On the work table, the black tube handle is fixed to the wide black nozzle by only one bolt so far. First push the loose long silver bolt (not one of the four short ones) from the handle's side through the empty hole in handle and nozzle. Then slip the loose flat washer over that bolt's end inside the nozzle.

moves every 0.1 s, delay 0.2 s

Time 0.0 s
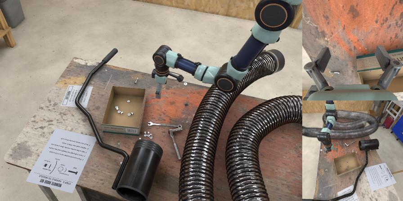C549 R512765500500600500471500404096e579704463

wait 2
R502500500 B501500500
R503500499 B502500500
R504500499 B504500500
R504500499 B505501500
R505500499 B506501500
R506500498 B506501500
R507500499 B507500500
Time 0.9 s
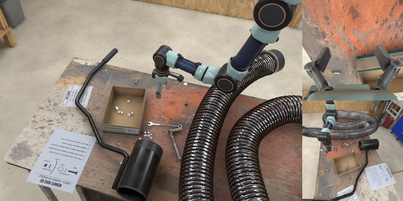C549 R512765500500600500471500404096e579705463

R509500498 B509501500
R510500498 B510501500
R510500497 B511501500
R511500498 B512501500
R512500498 B513501500
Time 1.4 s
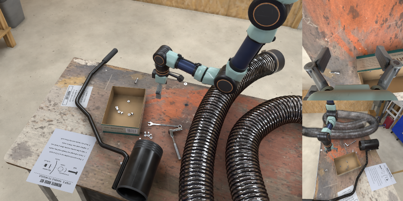C549 R512765499500600500471500404096e579705462

R513500497 B513501499
R514501497 B514501499
R514501497 B515501500
R515500497 B516502500
R515500496 B515502500
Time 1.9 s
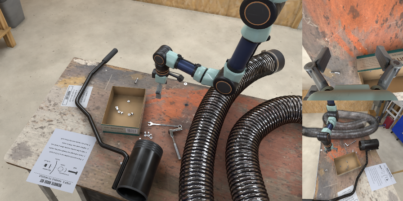C549 R512765500500600500471500404096e578706460

R516501496 B516502500
R516500496 B517501500
R516500497 B518501500
R518500496 B518502500
R517500496 B518502500
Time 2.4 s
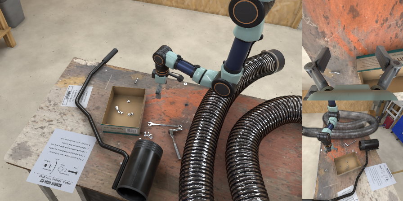C549 R512765500500600500471500404096e576707458

R518500495 B518502499
R517500497 B518501499
R518501496 B518502500
R518500496 B519502500
R518500496 B518502500
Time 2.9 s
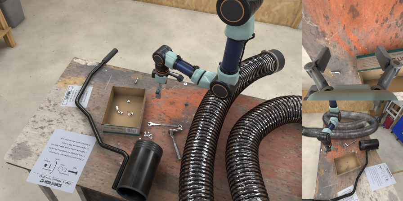C549 R512765500500600500470500404096e574706455

R517500497 B518501500
R517501496 B517501500
R516500496 B517502500
R516500496 B517502500
R516500496 B517502500
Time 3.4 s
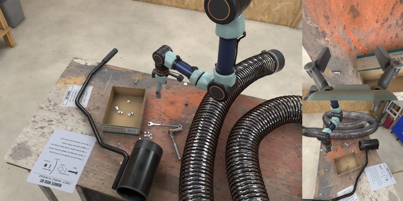C549 R512765500500600500471500404096e571705451

R515500497 B516501499
R515500497 B515501499
R514500496 B515501500
R513501496 B514501500
R512500496 B513500500
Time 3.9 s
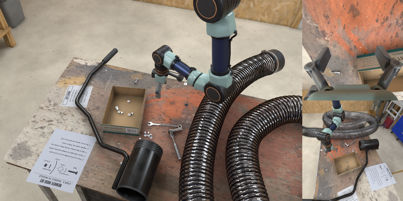C549 R512765500500600500470500405096e568704447

R512500496 B512500500
R510500497 B512500500
R509500497 B511500500
R509500498 B509500500
R509500497 B508500500
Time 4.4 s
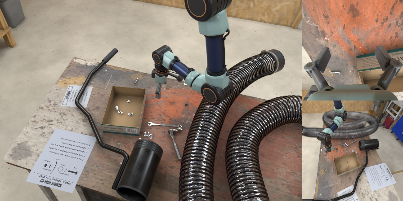C549 R512765500500600500470500404096e564702444

R507500497 B507500500
R506500498 B507500500
R505500499 B506500500
R503500499 B504500500
R503500499 B503500500
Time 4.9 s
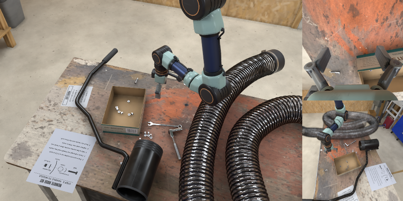C549 R512765500500600500470500405096e561701442

hold
hold
hold
R499491510500513500489
R496482520500527500474
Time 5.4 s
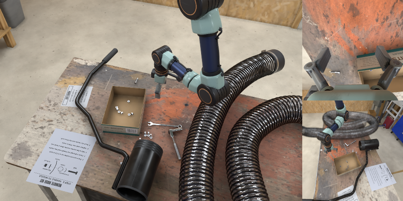C549 R512765500500600500470500405096e560700441

R489478528500540500500
R482481528500545500465
R472486529500548500500
R464492527500548500475
R460496525500548500500
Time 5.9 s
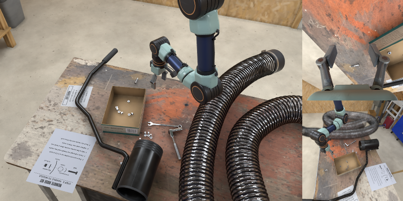C549 R508757509500600500429500430064e553704448

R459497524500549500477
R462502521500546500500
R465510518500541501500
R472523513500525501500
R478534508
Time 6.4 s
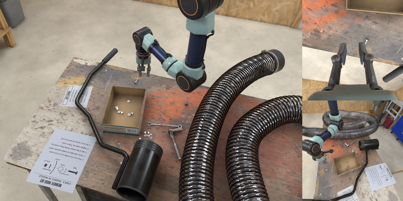C549 R488756522501600500400501507026e540707466

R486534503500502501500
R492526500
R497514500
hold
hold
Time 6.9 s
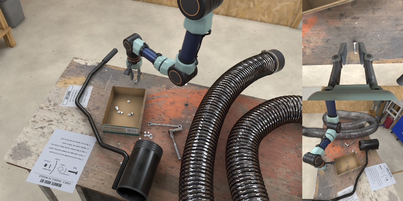C549 R478769526501600500405501530026e532706473

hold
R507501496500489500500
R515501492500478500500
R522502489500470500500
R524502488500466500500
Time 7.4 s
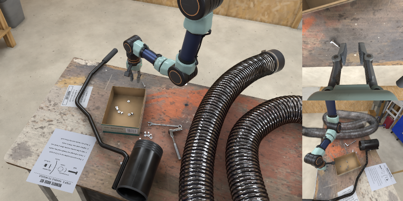C549 R478770525500600500403500524026e533706472

R524504488500465500500
R522507489500469500500
R513512494500481499500
R505516497500493499500
R500514500
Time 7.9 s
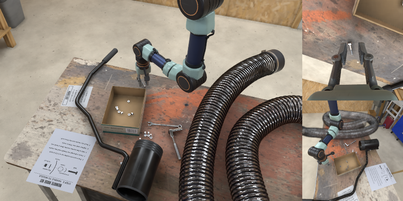C549 R490772520499600500405499469026e542707464

R500509500
R500504500
hold
hold
hold
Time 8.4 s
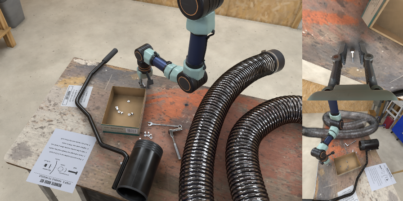C549 R491778519500600500407500463026e542707464

R500500500500500500474
hold
hold
hold
hold
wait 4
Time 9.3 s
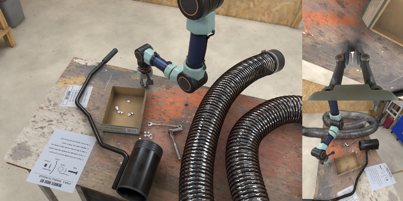C549 R491778519500600500407500463012e542707464

hold
R500485501500488500500
R499468500501475500500
R498457497501465501500
R497457491500460500500
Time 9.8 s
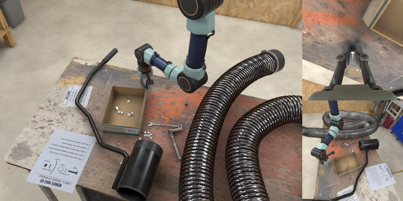C549 R491776519500600500409500458011e542707463

R494463480500457500500
R489472467500456500500
R486482455500455500500
R483488450499456501500
R482492447498456501500
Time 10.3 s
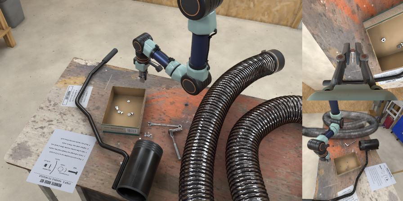C549 R489756511499600502457501410011e547706460

R482493447498457501500
R481494446499456501500
R481496446499455501500
R480498447498455501500
R479499446497455501500
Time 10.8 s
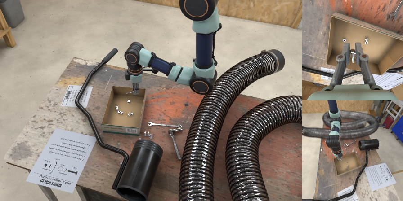C549 R480752485497600500531501405011e553705462

R479500446498456500500
R479500446498456500500
R479500446498455500500
R480500447497456500500
R480500447497456500500
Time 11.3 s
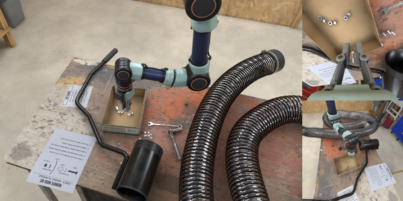C549 R470751458498600498589500454011e546706467

R479500446498456500500
R479500447498457500500
R479500446498456500500
R479500447498456500500
R479500446498456500500
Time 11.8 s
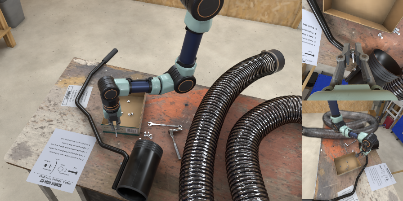C549 R460751431502600495596499529011e529706462

R480500446498456499500
R481501448498457499500
R485507450499465500500
R490514455499476500500
R496520462499488500500
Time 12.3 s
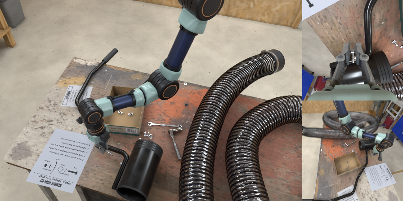C549 R450752405507600497549499587011e510700448

R499524467
R501522474499499501500
R501516481
R501508490
R501503496
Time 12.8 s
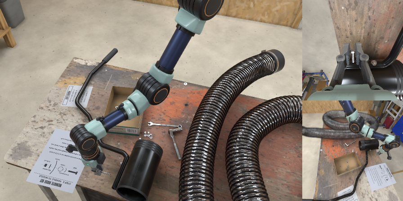C549 R448762386508600499529499596011e501692435

hold
hold
R503501498
R507501497
R509501496
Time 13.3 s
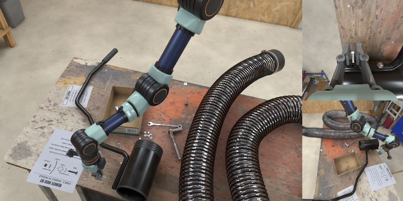C549 R448764384508600498529500596011e501691434

R508500496500499500500
hold
hold
R500500500
hold
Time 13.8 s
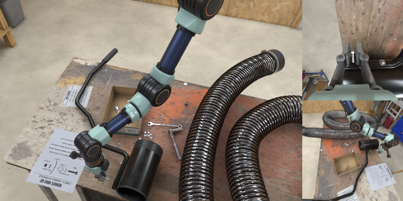C549 R451764382507600498528500596011e503692434

hold
R502500500
R503500499
R505501499
R505500498
R505500499
R505500498
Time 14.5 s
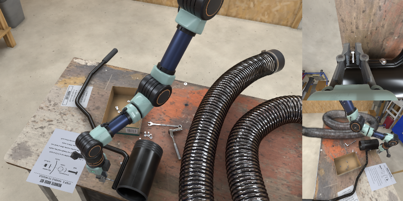C549 R453764382507600498528500596011e504692434

R506500498
R506500498
R506500498
R506500498
R506500498
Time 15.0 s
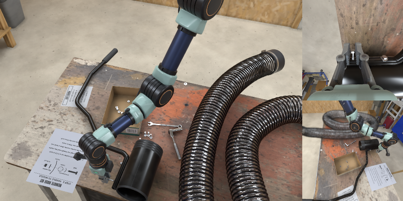C549 R456764381507600498528500596011e506693434

R506500499
R506500498
R506500498
R505500498
R505500498
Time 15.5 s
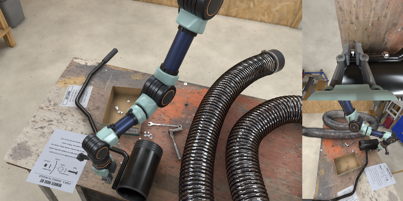C549 R459764380508600498528500596011e508694435

R504500499
hold
hold
hold
R500500500500500500510
R500500500500500500507
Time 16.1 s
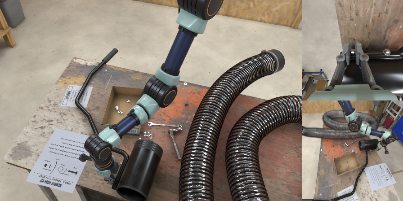C549 R461764379508600498528500596011e509695435

hold
hold
R497500500
R493500502
R492500503
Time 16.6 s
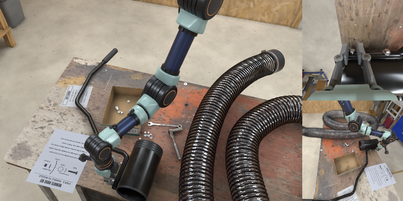C549 R461764379508600498528500596019e509695435

R495500502
hold
hold
R500500500500500500481
hold
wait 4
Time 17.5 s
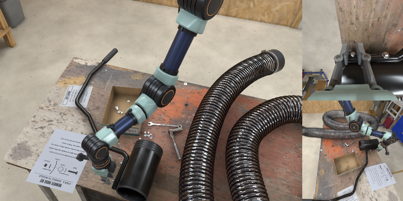C549 R458764380508600498528500596019e507694435

hold
hold
hold
R502500499
R504500499
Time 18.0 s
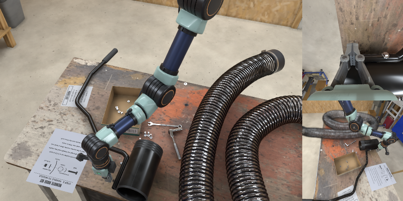C549 R458764380508600498528500596000e507694435

R505500498
R504500499
R503500499
hold
hold
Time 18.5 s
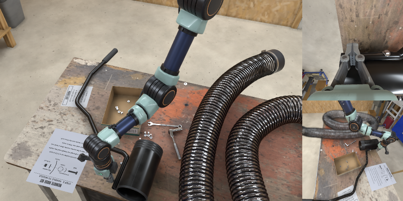C549 R460764379508600498528500596000e508695435

R496504494501501504500
R491508487502502508500
R489506478502501506500
R490502473
R493499469500500501500
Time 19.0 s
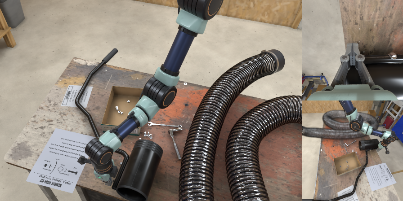C549 R458766376501600500529500596000e508694433

R500499472
R512499479
R522499490
R521501504
R512501514
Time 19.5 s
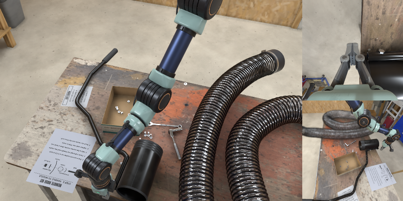C549 R459766363500600500529500596000e503685421

R506501517
R505500514
R504501513
R503501513
R504501514
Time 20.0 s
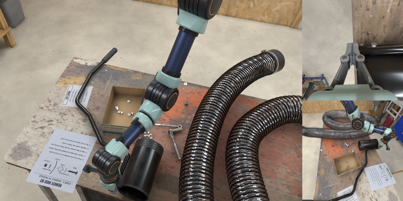C549 R464766369500600500529500596000e510692428

R504501513
R503501510
R502501508
R501500505
hold
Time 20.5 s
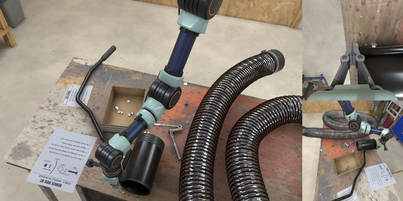C549 R466766374500600500529500596000e513696433

hold
hold
R497491492500500500510
R495480485500500500512
R495464486
R499455497500500500516
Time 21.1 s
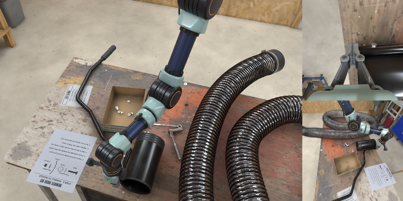C549 R466765375500600500529500596000e513696433

R501450503
R501450504500500500509
R501460503
R501471502501500499500
R500484501
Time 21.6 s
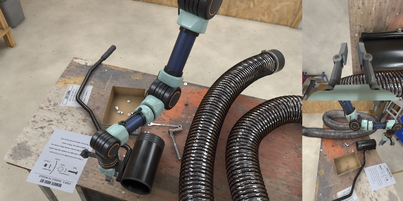C549 R465743372499600499529501596026e513695432

hold
hold
hold
hold
B493500500
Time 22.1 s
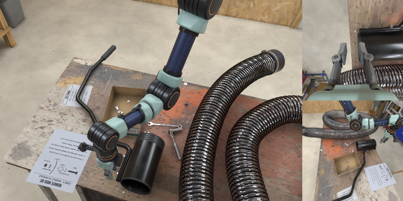C549 R465735372500600500529500596026e511694431

B479500500
B463500500
B451500500
B442500500
R501500500 B436500500
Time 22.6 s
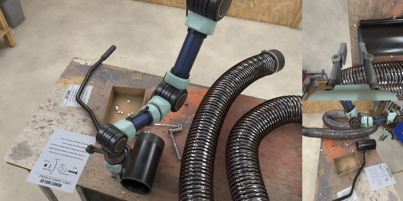C549 R474735370500600500529500596026e518694429

B435500500
B439499500
B448499500
B460500500
B474500500
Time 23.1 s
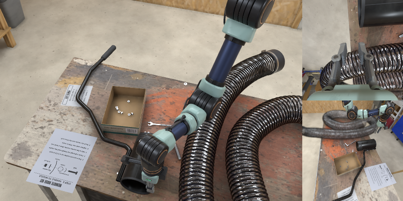C549 R505735360500600500529500596026e548694420

hold
hold
hold
hold
hold
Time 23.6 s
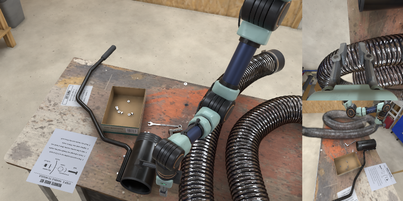C549 R513735358500600500529500596026e560694416

hold
R498500519499504501500
R495501539498508502497
R493503557497512503500
R492503563497514503496
R493503567498514504500
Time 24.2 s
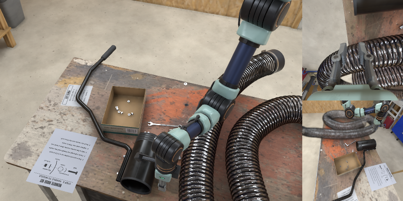C549 R512735365499600498534502594025e561697422

R494503569498515504500
R496504569498515504500
R499505570498516504497
R503506570500517502500
R507507569501518499500
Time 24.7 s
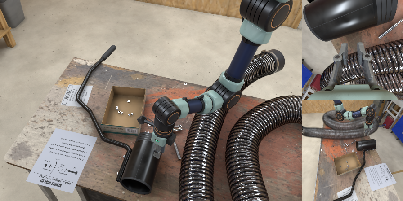C549 R508736398491599493556510582021e573705442

R510509568501519497500
R514510567501520496497
R517511567500520496500
R519510566500520496500
R520511566500520496500
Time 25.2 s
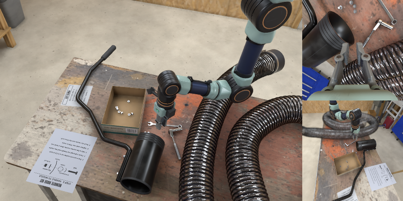C549 R511740433491599495579510561015e587707452

R519511565500520496497
R521514566500520495500
R522515564499520495500
R523516562496519496500
R524517562493519497497
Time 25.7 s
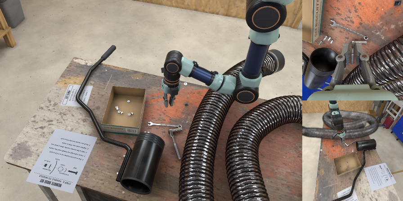C549 R520746466496600493595506530012e594706450

R526520562491518497500
R527522560490518498500
R527522559490518499500
R527522557490518499500
R525525552490516500500
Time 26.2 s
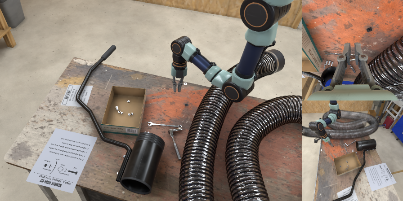C549 R532755497497598479600502498009e586707453

R522527545489513501503
R516524532491509501503
R509517521494505501500
R505510509497502501496
R502504504500501500500
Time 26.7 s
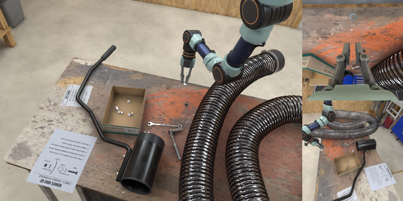C549 R543767521489592462596500473012e579704473

hold
hold
hold
hold
R501506502
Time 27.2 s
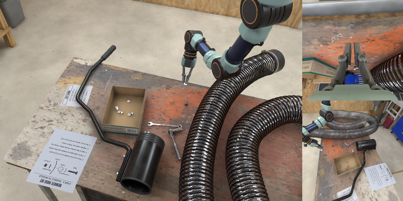C549 R545770523488591460596500471006e578703476

R502512504
R502513504
R501511502
R500509501
R500507500
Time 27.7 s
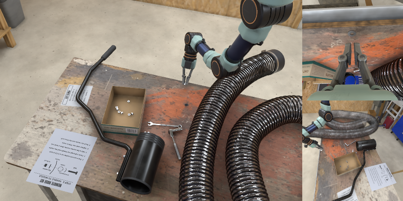C549 R545774524488591459596500471006e578702478

hold
hold
hold
R500502501
R500503502
R501502505
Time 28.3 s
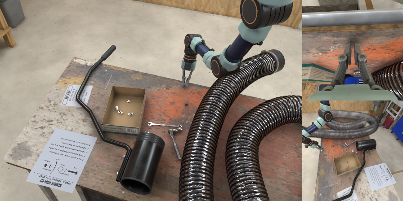C549 R545777524488591460596500471006e577702479

R502501506
R502500506
R502500505
R501500504
R501500504
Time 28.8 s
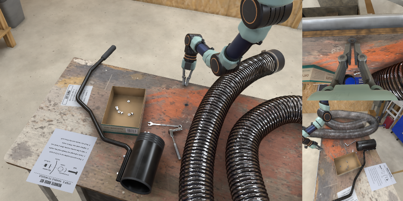C549 R546777527488591460596500471006e577701481

hold
hold
R500500500
hold
hold
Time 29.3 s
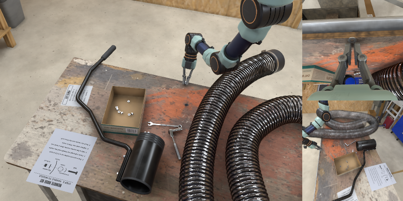C549 R546777528488591460596500471006e577700483

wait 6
R500499499
R500497498500502499509
R499495499501513495500
R499493501503526489515
R500493501502532486500
R501494501500534485504
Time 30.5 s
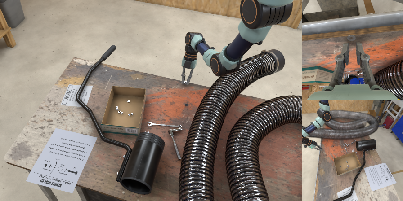C549 R546776528487592462591496460017e577701481

R502496503498534485500
R502498504497534485500
R502500507495534486500
R502501507493535486500
R502502508491534487500
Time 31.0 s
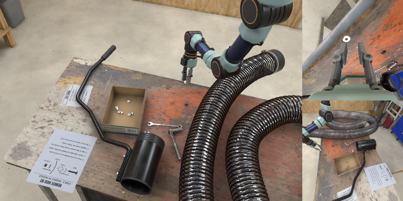C549 R547774529492594468549475416025e578702478

R502502507490534488500
R502502508489534490500
R502502507489531491500
R501506505493520495500
R500510502
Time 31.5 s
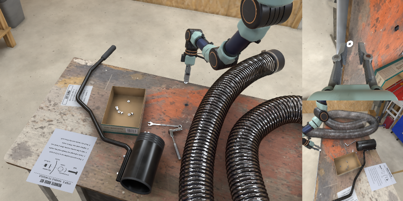C549 R547775533489590457487456411025e576698487

R500511498500501500500
R500507499
R500504499
R499503498
hold
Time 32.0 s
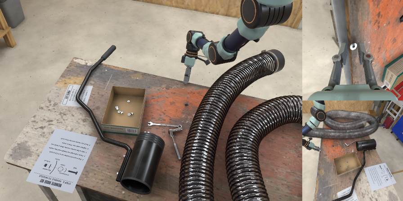C549 R548779533486588455475453416025e575696493

hold
hold
R500501500
R500503499
R500503499
R500502499
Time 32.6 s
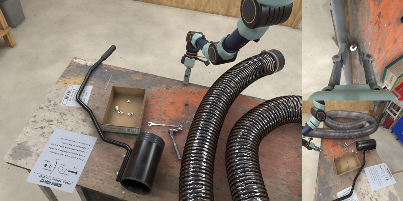C549 R547780533486588455475453415025e575696493

hold
hold
hold
R500500500500500499495
hold
hold
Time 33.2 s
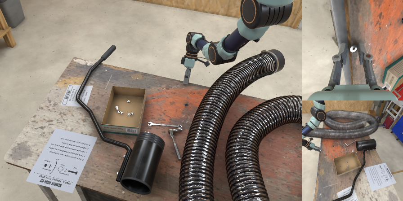C549 R547780533486588455475453415024e575696493

hold
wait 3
R501500502
hold
hold
hold
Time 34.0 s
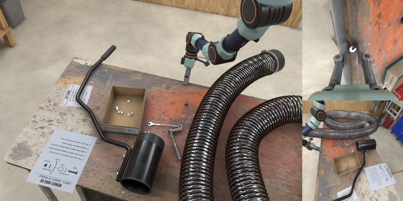C549 R547780533487588455475453416020e575696493

R500500500500501500495
hold
R500500500500500500500
hold
hold
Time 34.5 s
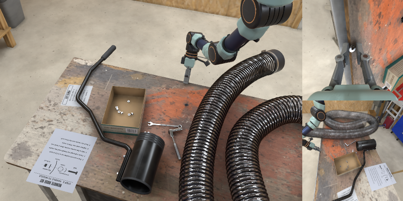C549 R547780533486588455474453416015e575696493

R500501500
hold
hold
hold
R500500500
hold
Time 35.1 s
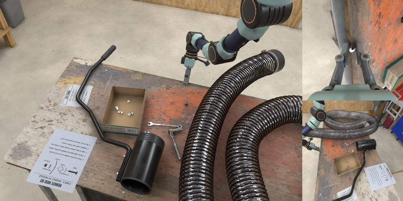C549 R547780533486588455474453416015e575696493

hold
hold
hold
hold
hold
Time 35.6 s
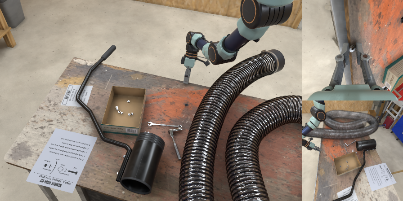C549 R547780533486588455474453416015e575696493

R500499500
hold
R500498500
hold
R500499500
hold
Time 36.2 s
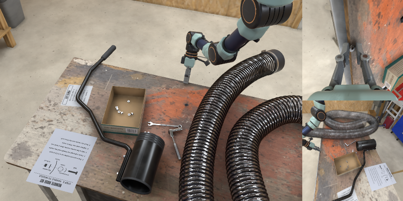C549 R547779533486588455474453416015e575696492

hold
hold
hold
R499501499501500500500
R499502499503500499500
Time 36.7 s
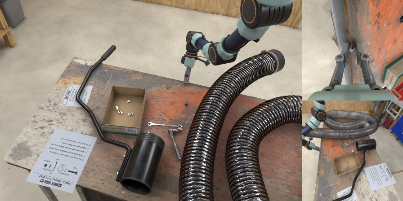C549 R547779533486588455474453416015e575696492

R499501498507500498500
R500500498511500497500
R500500497514500496500
R500499497516500495500
R499499497517500494500
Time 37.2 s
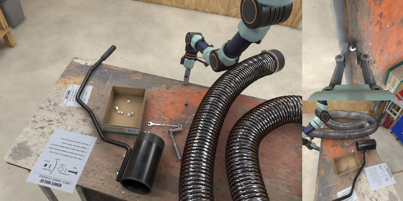C549 R547779532489593465473464411015e576699485

R499500497517500494500
R499499498515500495500
R500500497513500496500
R500500498509500497500
R500500499506500498500
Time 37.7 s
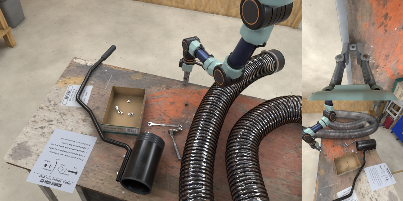C549 R547778531498600492471492405015e580705469

hold
hold
R500499500
R500497500500500500509
hold
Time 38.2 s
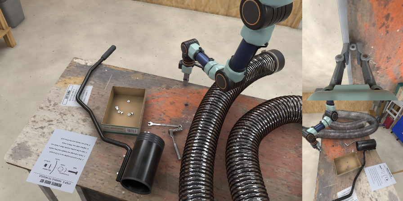C549 R547778531500600500471500404015e581706464

hold
hold
R500500500499500501500
R500501501493500503500
R500502503486500504500
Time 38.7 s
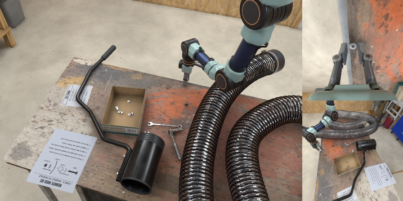C549 R547777531500600500471500404024e581706464

R500503504482500505500
R501503503482500506500
R501502501487500505500
R500502501493500502500
hold
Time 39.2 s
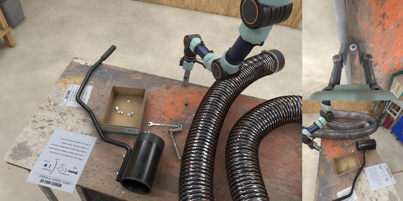C549 R547779532492597476472474408024e578703476

hold
hold
R500500500500500500496
hold
hold
hold
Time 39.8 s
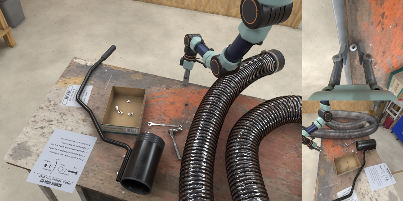C549 R547779532492596472472471409023e577702479

hold
R501500501
R501500502
hold
hold
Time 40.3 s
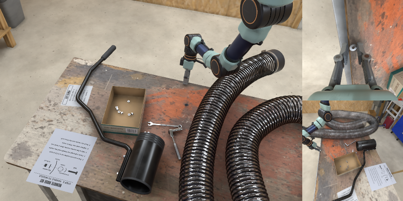C549 R547779532492596472472471409020e577702480

R500501499
hold
hold
R500500500500500500496
hold
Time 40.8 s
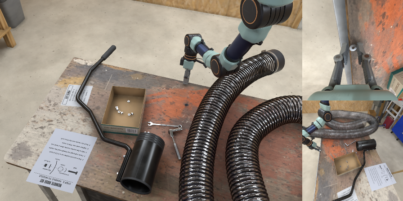C549 R547779532492596472472471409020e577702480

hold
hold
hold
R500500500
R500500500501500500504
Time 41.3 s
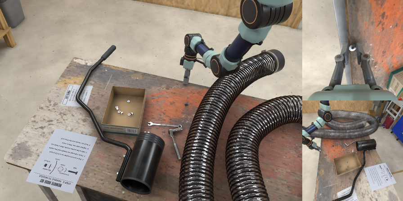C549 R547779532491595472472470409016e577702480

hold
hold
R500499500
R500499500499500500500
R500501500493500502500
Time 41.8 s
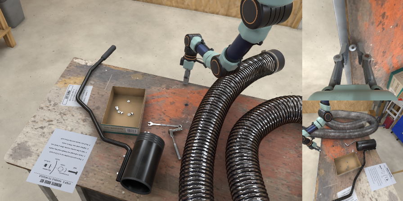C549 R547779532491596472472471408020e577702479

R500502501487500504500
R500502502484500505500
R500501501485500505500
R500500501490500504500
R501500500495500502500
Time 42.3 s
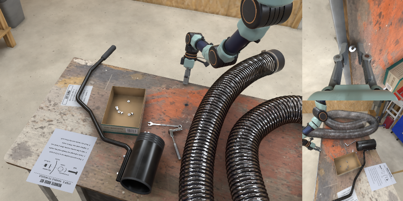C549 R547780532487589456474454415020e575697489

hold
hold
hold
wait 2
R500501500499500500500
hold
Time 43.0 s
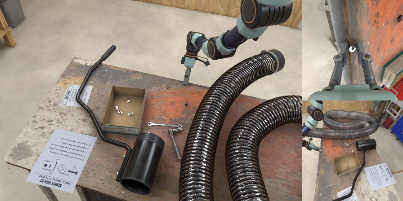C549 R547780532484585450475447419020e574693497

R500501500
R500501499
hold
hold
hold
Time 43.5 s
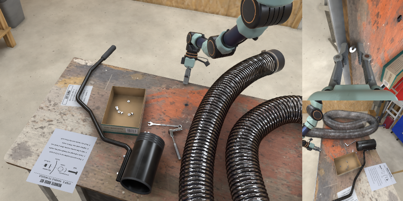C549 R547781532484585449475447419020e574692499

hold
R500501501
hold
R500500502
hold
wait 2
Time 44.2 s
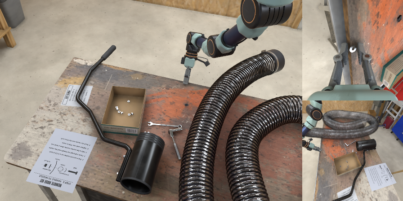C549 R547781532484584449475446419021e574692499

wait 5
R501500501
hold
hold
hold
R500500500501500500496
hold
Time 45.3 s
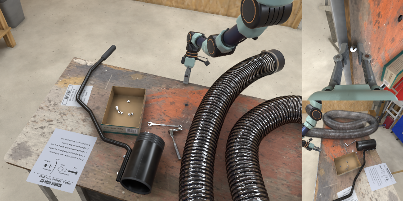C549 R547781533484585449475447419020e574692500

hold
R500500499
hold
R499500498
hold
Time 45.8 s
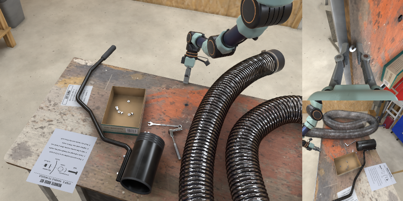C549 R547780533484585450475447419016e574692499

hold
hold
R501500501499500500500
R501500501498500500500
R500500502
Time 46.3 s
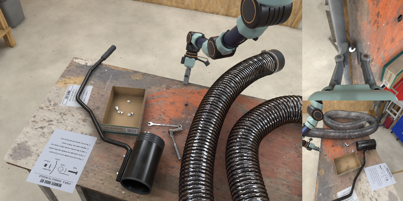C549 R547780533484585450475447419016e574693498

R500500502498500500500
hold
R501500502499500501500
hold
hold
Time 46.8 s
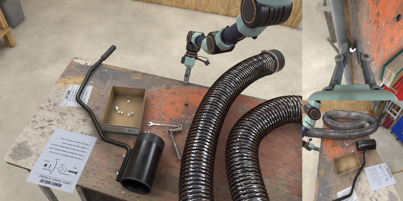C549 R547780533484583447475445420016e573690502

hold
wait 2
R500500499500500500497
R500500500500500500497
R500500500500500500497
hold
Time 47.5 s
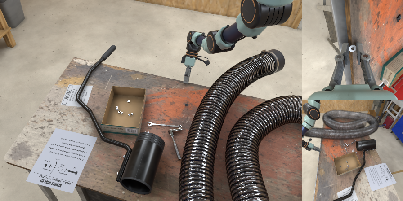C549 R547780533484583447476444420016e574689503

hold
hold
R500498500
R500496500
R500493500501500499500
R499489500504500498500
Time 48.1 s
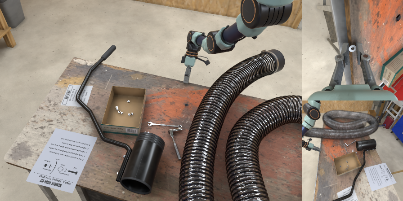C549 R547780534484583447476445420016e574689503

R498485496507500498500
R498483491509503497500
R498488484509517496500
R497494479508533496500
R498499474507542496500
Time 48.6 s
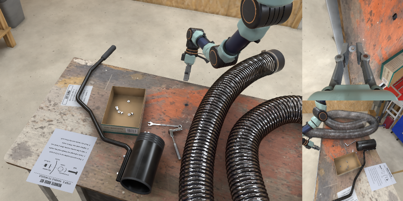C549 R547773532485589457471455416016e576698489

R498499475506543495500
R498499475505544494500
R498498475504545493500
R498498476503544493500
R498498475502544493500
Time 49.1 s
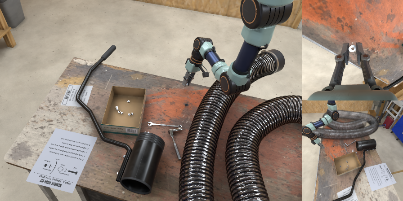C549 R546772520473595485417469454016e585706459

R499498475501544493500
R499498475500544492500
R499498475498543492500
R499498475497543493500
R500498475496544494500
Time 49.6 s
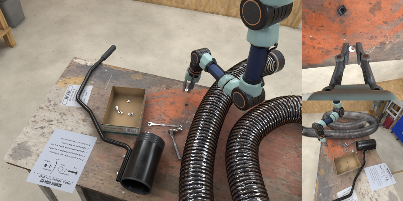C549 R545770507484599505405483526016e594706440

R500498475495543495500
R499498474493544495500
R499499475493542496500
R499505484495527498500
R500511493
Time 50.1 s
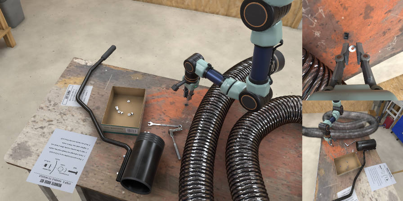C549 R545769494499600503449496586016e601705438

R500512500
R500510501
R500506500
R500502500500500500500
hold
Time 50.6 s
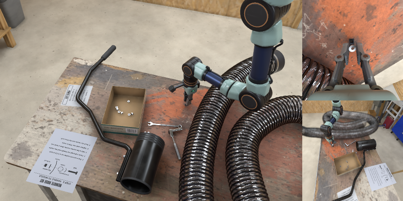C549 R545774491500600500463500593016e601705439

hold
R499502499500499500500
R499505498
R499507498500499500500
R500507499
R500506500
R500504500
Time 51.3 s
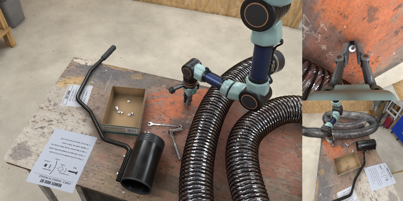C549 R545776490500600500462500593016e601705440

R500503500
R500502500
hold
hold
R500500500
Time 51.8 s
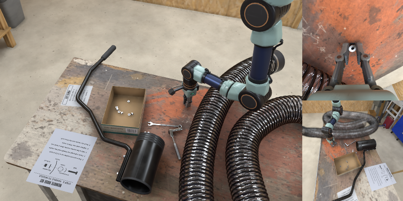C549 R545778490500600500462500592016e601705440

hold
R500500500500500500505
hold
hold
hold
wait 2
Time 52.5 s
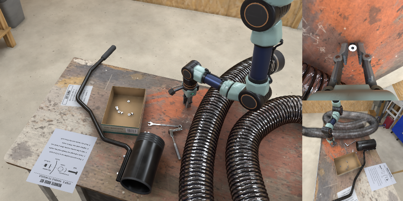C549 R545778490500600500462500593021e601705440

R500500500500500500503
R500499500500500499500
R503497501502500493500
R505496502505500486500
R502496502507500482500
R499498500507500482500
R498499499507500482500
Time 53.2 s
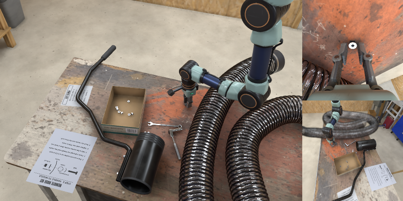C549 R546777491510599504462500593024e600705442

R498500499507500482500
R498500500507500481500
R498500499507500481500
R498500499507500482500
R497501499507500482500
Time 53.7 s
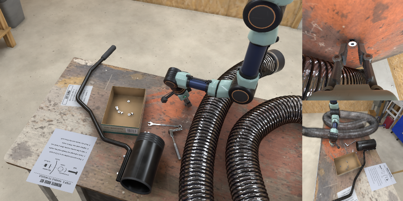C549 R546777491541590517462500592024e590707451

R497501500507500482500
R497500499507500483500
R498500499504500489500
R499501500501500496500
hold
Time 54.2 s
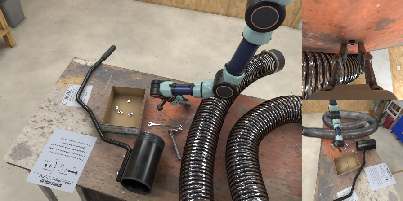C549 R545777490566569528462500592024e573705456

hold
hold
hold
R500500500500500500490
hold
hold
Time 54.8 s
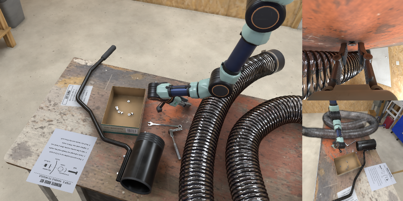C549 R544777490569567528462500592024e571705456

hold
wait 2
R500498500
R500496500
R500492500499500502500
R501488500499500504500
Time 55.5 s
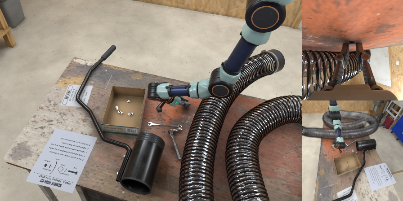C549 R544777490569567528462500592016e571705456

R502484500497500507500
R502482500496500509500
R501483501496500509500
R501487500498500507500
R501492500499500504500
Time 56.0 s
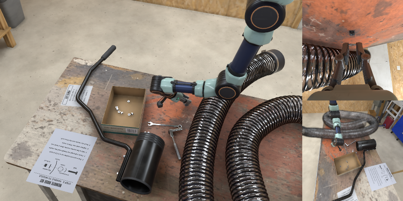C549 R545770490562574526462500592016e579706454

R501497500
hold
hold
R499490500493502510500
R498478499485504523500
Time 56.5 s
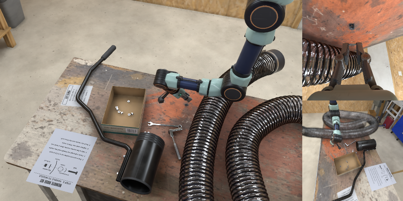C549 R545767490557579524462500592016e583707453

R496461500482500533500
R491450500485493536500
R483458502490478527500
R475476504495463514500
R467496504498454501500
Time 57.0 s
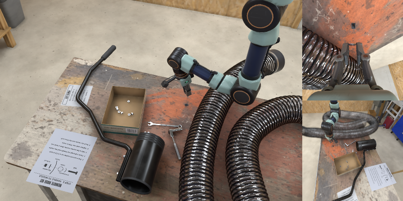C549 R543753490520598504459505591016e595706447

R465508502500452494500
R464511499501452491500
R463510497502451490500
R463508494501453489500
R463506491501453488500
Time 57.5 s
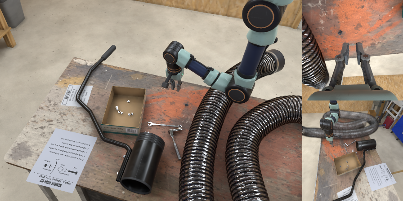C549 R527750491512599509408508538016e587707452

R462504488500452488500
R462503485500453487500
R462501482500454486500
R463499478500454486500
R464498475500454485500
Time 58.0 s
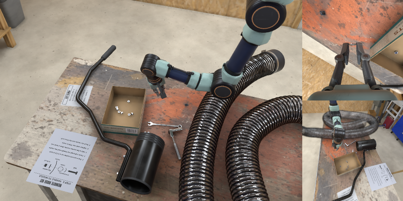C549 R508753486520595525414529457016e571705455

R464496472501454484500
R465494470501455483500
R467493467502456482500
R469492464502456481500
R469490459503455480500
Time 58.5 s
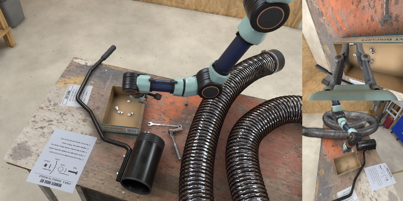C549 R490751472518588543483546413016e555701451

R472488457504456479500
R475487456505457479500
R476485452506457477500
R478484449507457476500
R482482448508459477500
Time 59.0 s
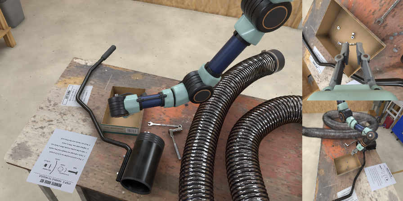C549 R475746452509579560562543435016e543694439

R485481445509459476500
R489480445510461476500
R491479444512461475500
R495478443513462476500
R498478444514464477500
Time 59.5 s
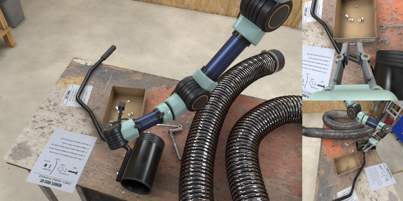C549 R467737425491568573599511502016e536684421

R502477443515465477500
R505476444516467477500
R508476445517468478500
R510477447518469480500
R514476446519470480500
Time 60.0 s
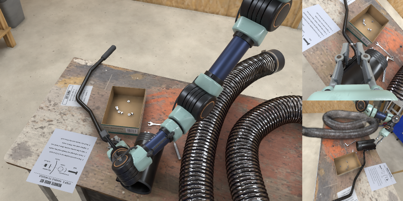C549 R467725395469556577574464557016e538673403

R515475448520472481500
R514479458517477485500
R511486471512484489500
R507493485507492494500
R502497494
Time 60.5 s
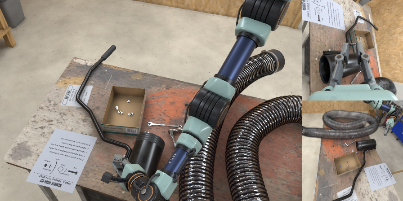C549 R474713370448545572524426563016e544662388

hold
R500500500499500500500
hold
hold
hold
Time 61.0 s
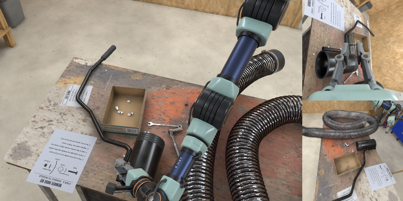C549 R475711366445543571515421560016e546660385

hold
R500503500e500503500
R500507500e500507500
R500513500e500513500
R500517500e500518500
R500522500e499518499
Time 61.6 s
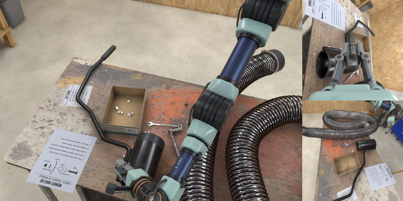C549 R475713366445544571515422560016e546662386

R500526500e497510495
R499527500e496508494
R500526499e498515496
R500525499e500521499
R500524499e500525500
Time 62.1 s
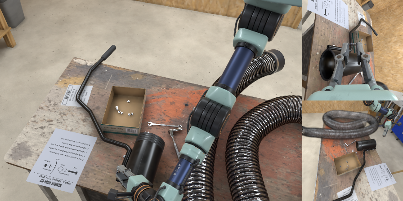C549 R475724366444543571515421560016e545669384

R499522499e501525501
R500523500e501526501
R500524500e501525501
R500524500e500524500
R500525500e500522499
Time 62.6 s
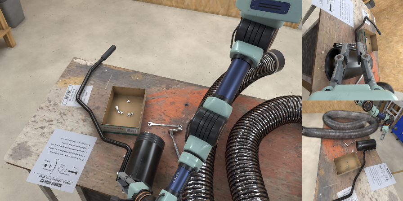C549 R475736366445544571515422560016e545681384

R500526500e500523500
R500523500e501525501
R499522499e501524501
R500523500e500523500
R500523500e500523500
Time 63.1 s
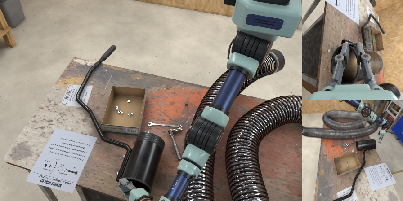C549 R475749366445544571515422560016e545693384

R500523500e501524500
R500524500e500524500
R500523500e501525501
R500521500e502529503
R500517500e504535506
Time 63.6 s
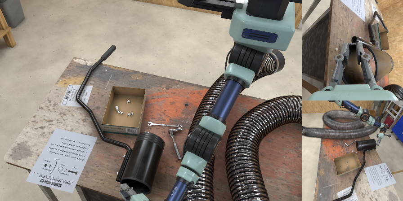C549 R475761366445544571515422560016e545705384

R500511500e503526505
R500506500e502513502
hold
hold
hold
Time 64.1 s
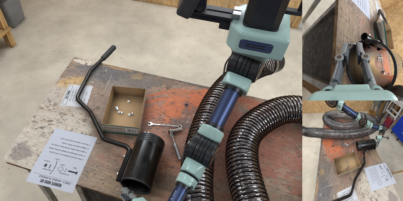C549 R475768366445544571515422560016e546718386

hold
R501500503502500500500
R501500506503500499500
R502500508504501499500
R502500509504501499500
R503500510505501498500
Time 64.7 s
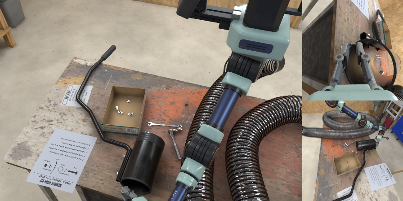C549 R476768367445542572515420558016e546719387

R504501512506502497500
R504499511506502497500
R504498512506503497500
R504499513506503496500
R503499512507504496500
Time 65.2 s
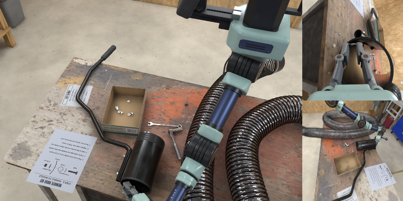C549 R477768372449537577513414550016e547722388

R504498511506504497500
R505498511504504497500
R505499511503504497500
R504498509503504497500
R503497508502503498500
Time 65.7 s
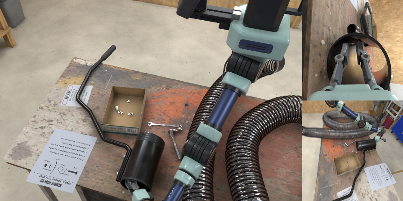C549 R479767378456533584510409541016e545722389

R503498508502503498500
hold
hold
R501500500
hold
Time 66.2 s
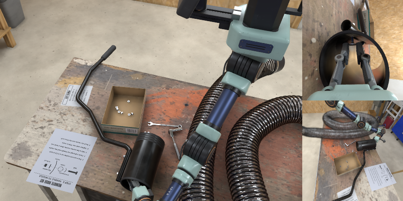C549 R480766382461531587509408537016e545723391

hold
R499500500
R498500500
hold
R499500500
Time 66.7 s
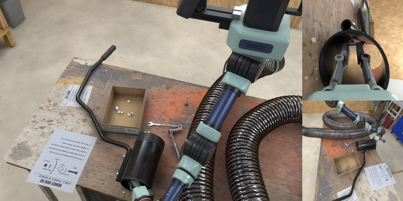C549 R480766382461531587509408537016e545724391

R499500501
hold
hold
hold
R500500499
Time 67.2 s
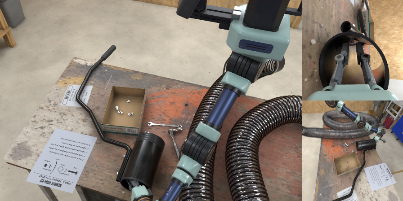C549 R480766382461531587509408537016e544723391

hold
hold
hold
R499500500
hold
R498500501
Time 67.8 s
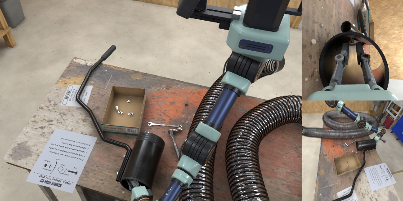C549 R480766382461531587509408537016e544722390

hold
hold
hold
R499500500
hold
R498500500
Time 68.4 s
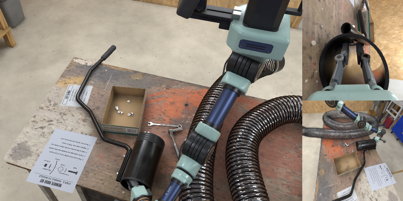C549 R479766382461531587509408537016e544722390

R498500500
hold
hold
hold
R500500500500500500505
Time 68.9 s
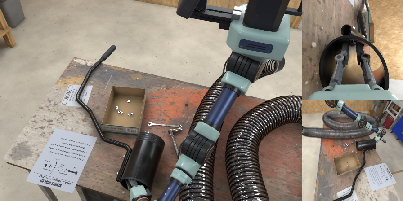C549 R478766382461531587509408537016e543720389

hold
hold
hold
hold
hold
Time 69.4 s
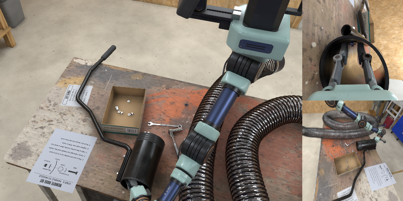C549 R478766382461531587509408537021e542720389

R501501500
R503501499
R505500498
R505500498
R503500499
R501500500
hold
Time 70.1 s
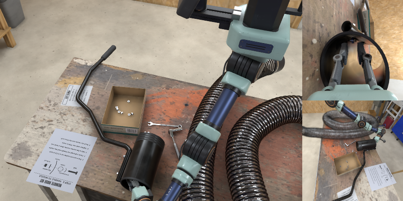C549 R480767381461531587509408537021e544722390

hold
R500500500500500500489
hold
hold
hold
hold
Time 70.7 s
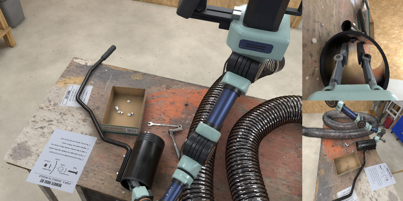C549 R480766381461531587509408537015e544722390

R499500501
R498500501499500500500
R497500501
R497500501499501500500
R497499500498501500500
R497499500498501500500
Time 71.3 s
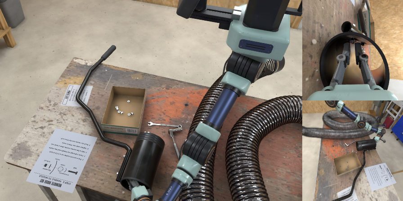C549 R480767382461532586509408538010e544723390

R498500501
R497500501499500501500
hold
hold
hold
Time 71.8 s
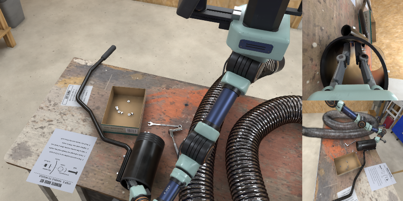C549 R478766382462534586510409540010e543721390

hold
hold
R502500499
R504499498
R506499497500499500500
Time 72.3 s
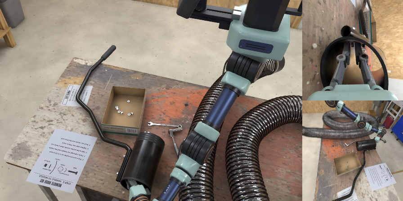C549 R478766382462534586511409541010e543722391

R506499496501498500500
R504500495501497501500
R501501493501497501500
R497503490499496503500
R494504487496495504500
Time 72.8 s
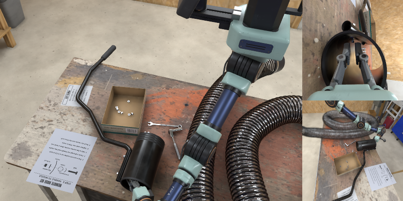C549 R480766380459533585510409540010e546725391

R494505484493495505500
R494504482491495505500
R493502479490495505500
R494501480489496505500
R494498481491497505500
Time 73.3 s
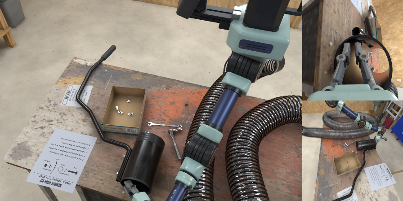C549 R478768372450537578513414550010e546722388

R495494484493498503509
R496484486
R497477490498500500500
R498482494
R499493498
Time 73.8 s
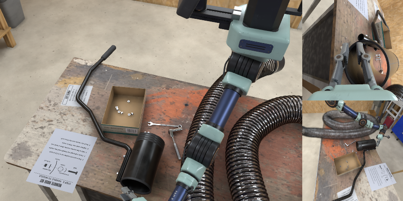C549 R476764364445543571515421560019e546718386

hold
hold
hold
hold
R500489499500500500519
R499478498500500500540
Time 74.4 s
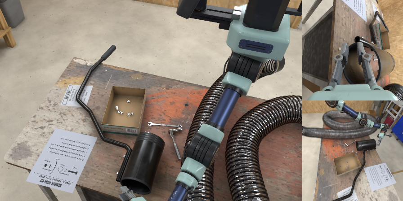C549 R475761363445544571516422560019e546717385

R499467497500500500540
R499463498500500501540
R500462499500500501540
R500464501501500500537
R500471501
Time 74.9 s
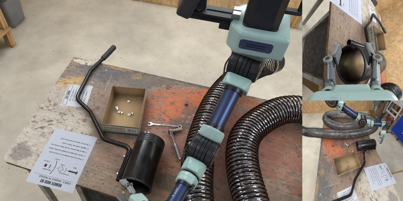C549 R475749362445544571515422561059e547720386

R500479501
R500490500
R500496500
hold
hold
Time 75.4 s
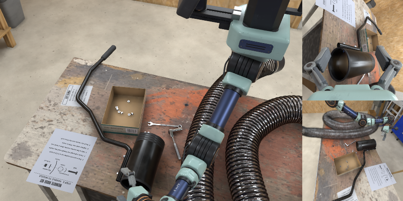C549 R475736362445544571515422561096e547719386

hold
hold
hold
hold
hold
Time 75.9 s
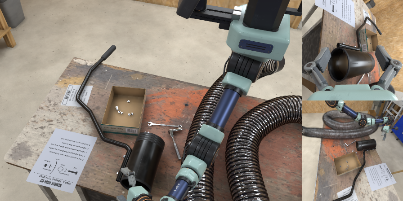C549 R475736362445544571515422560096e547719386

hold
hold
hold
hold
hold
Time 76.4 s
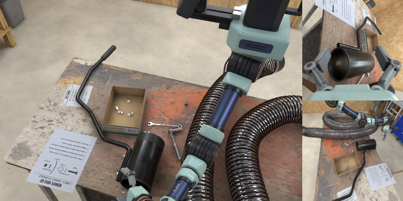C549 R475736362445544571515422560096e547719386

done
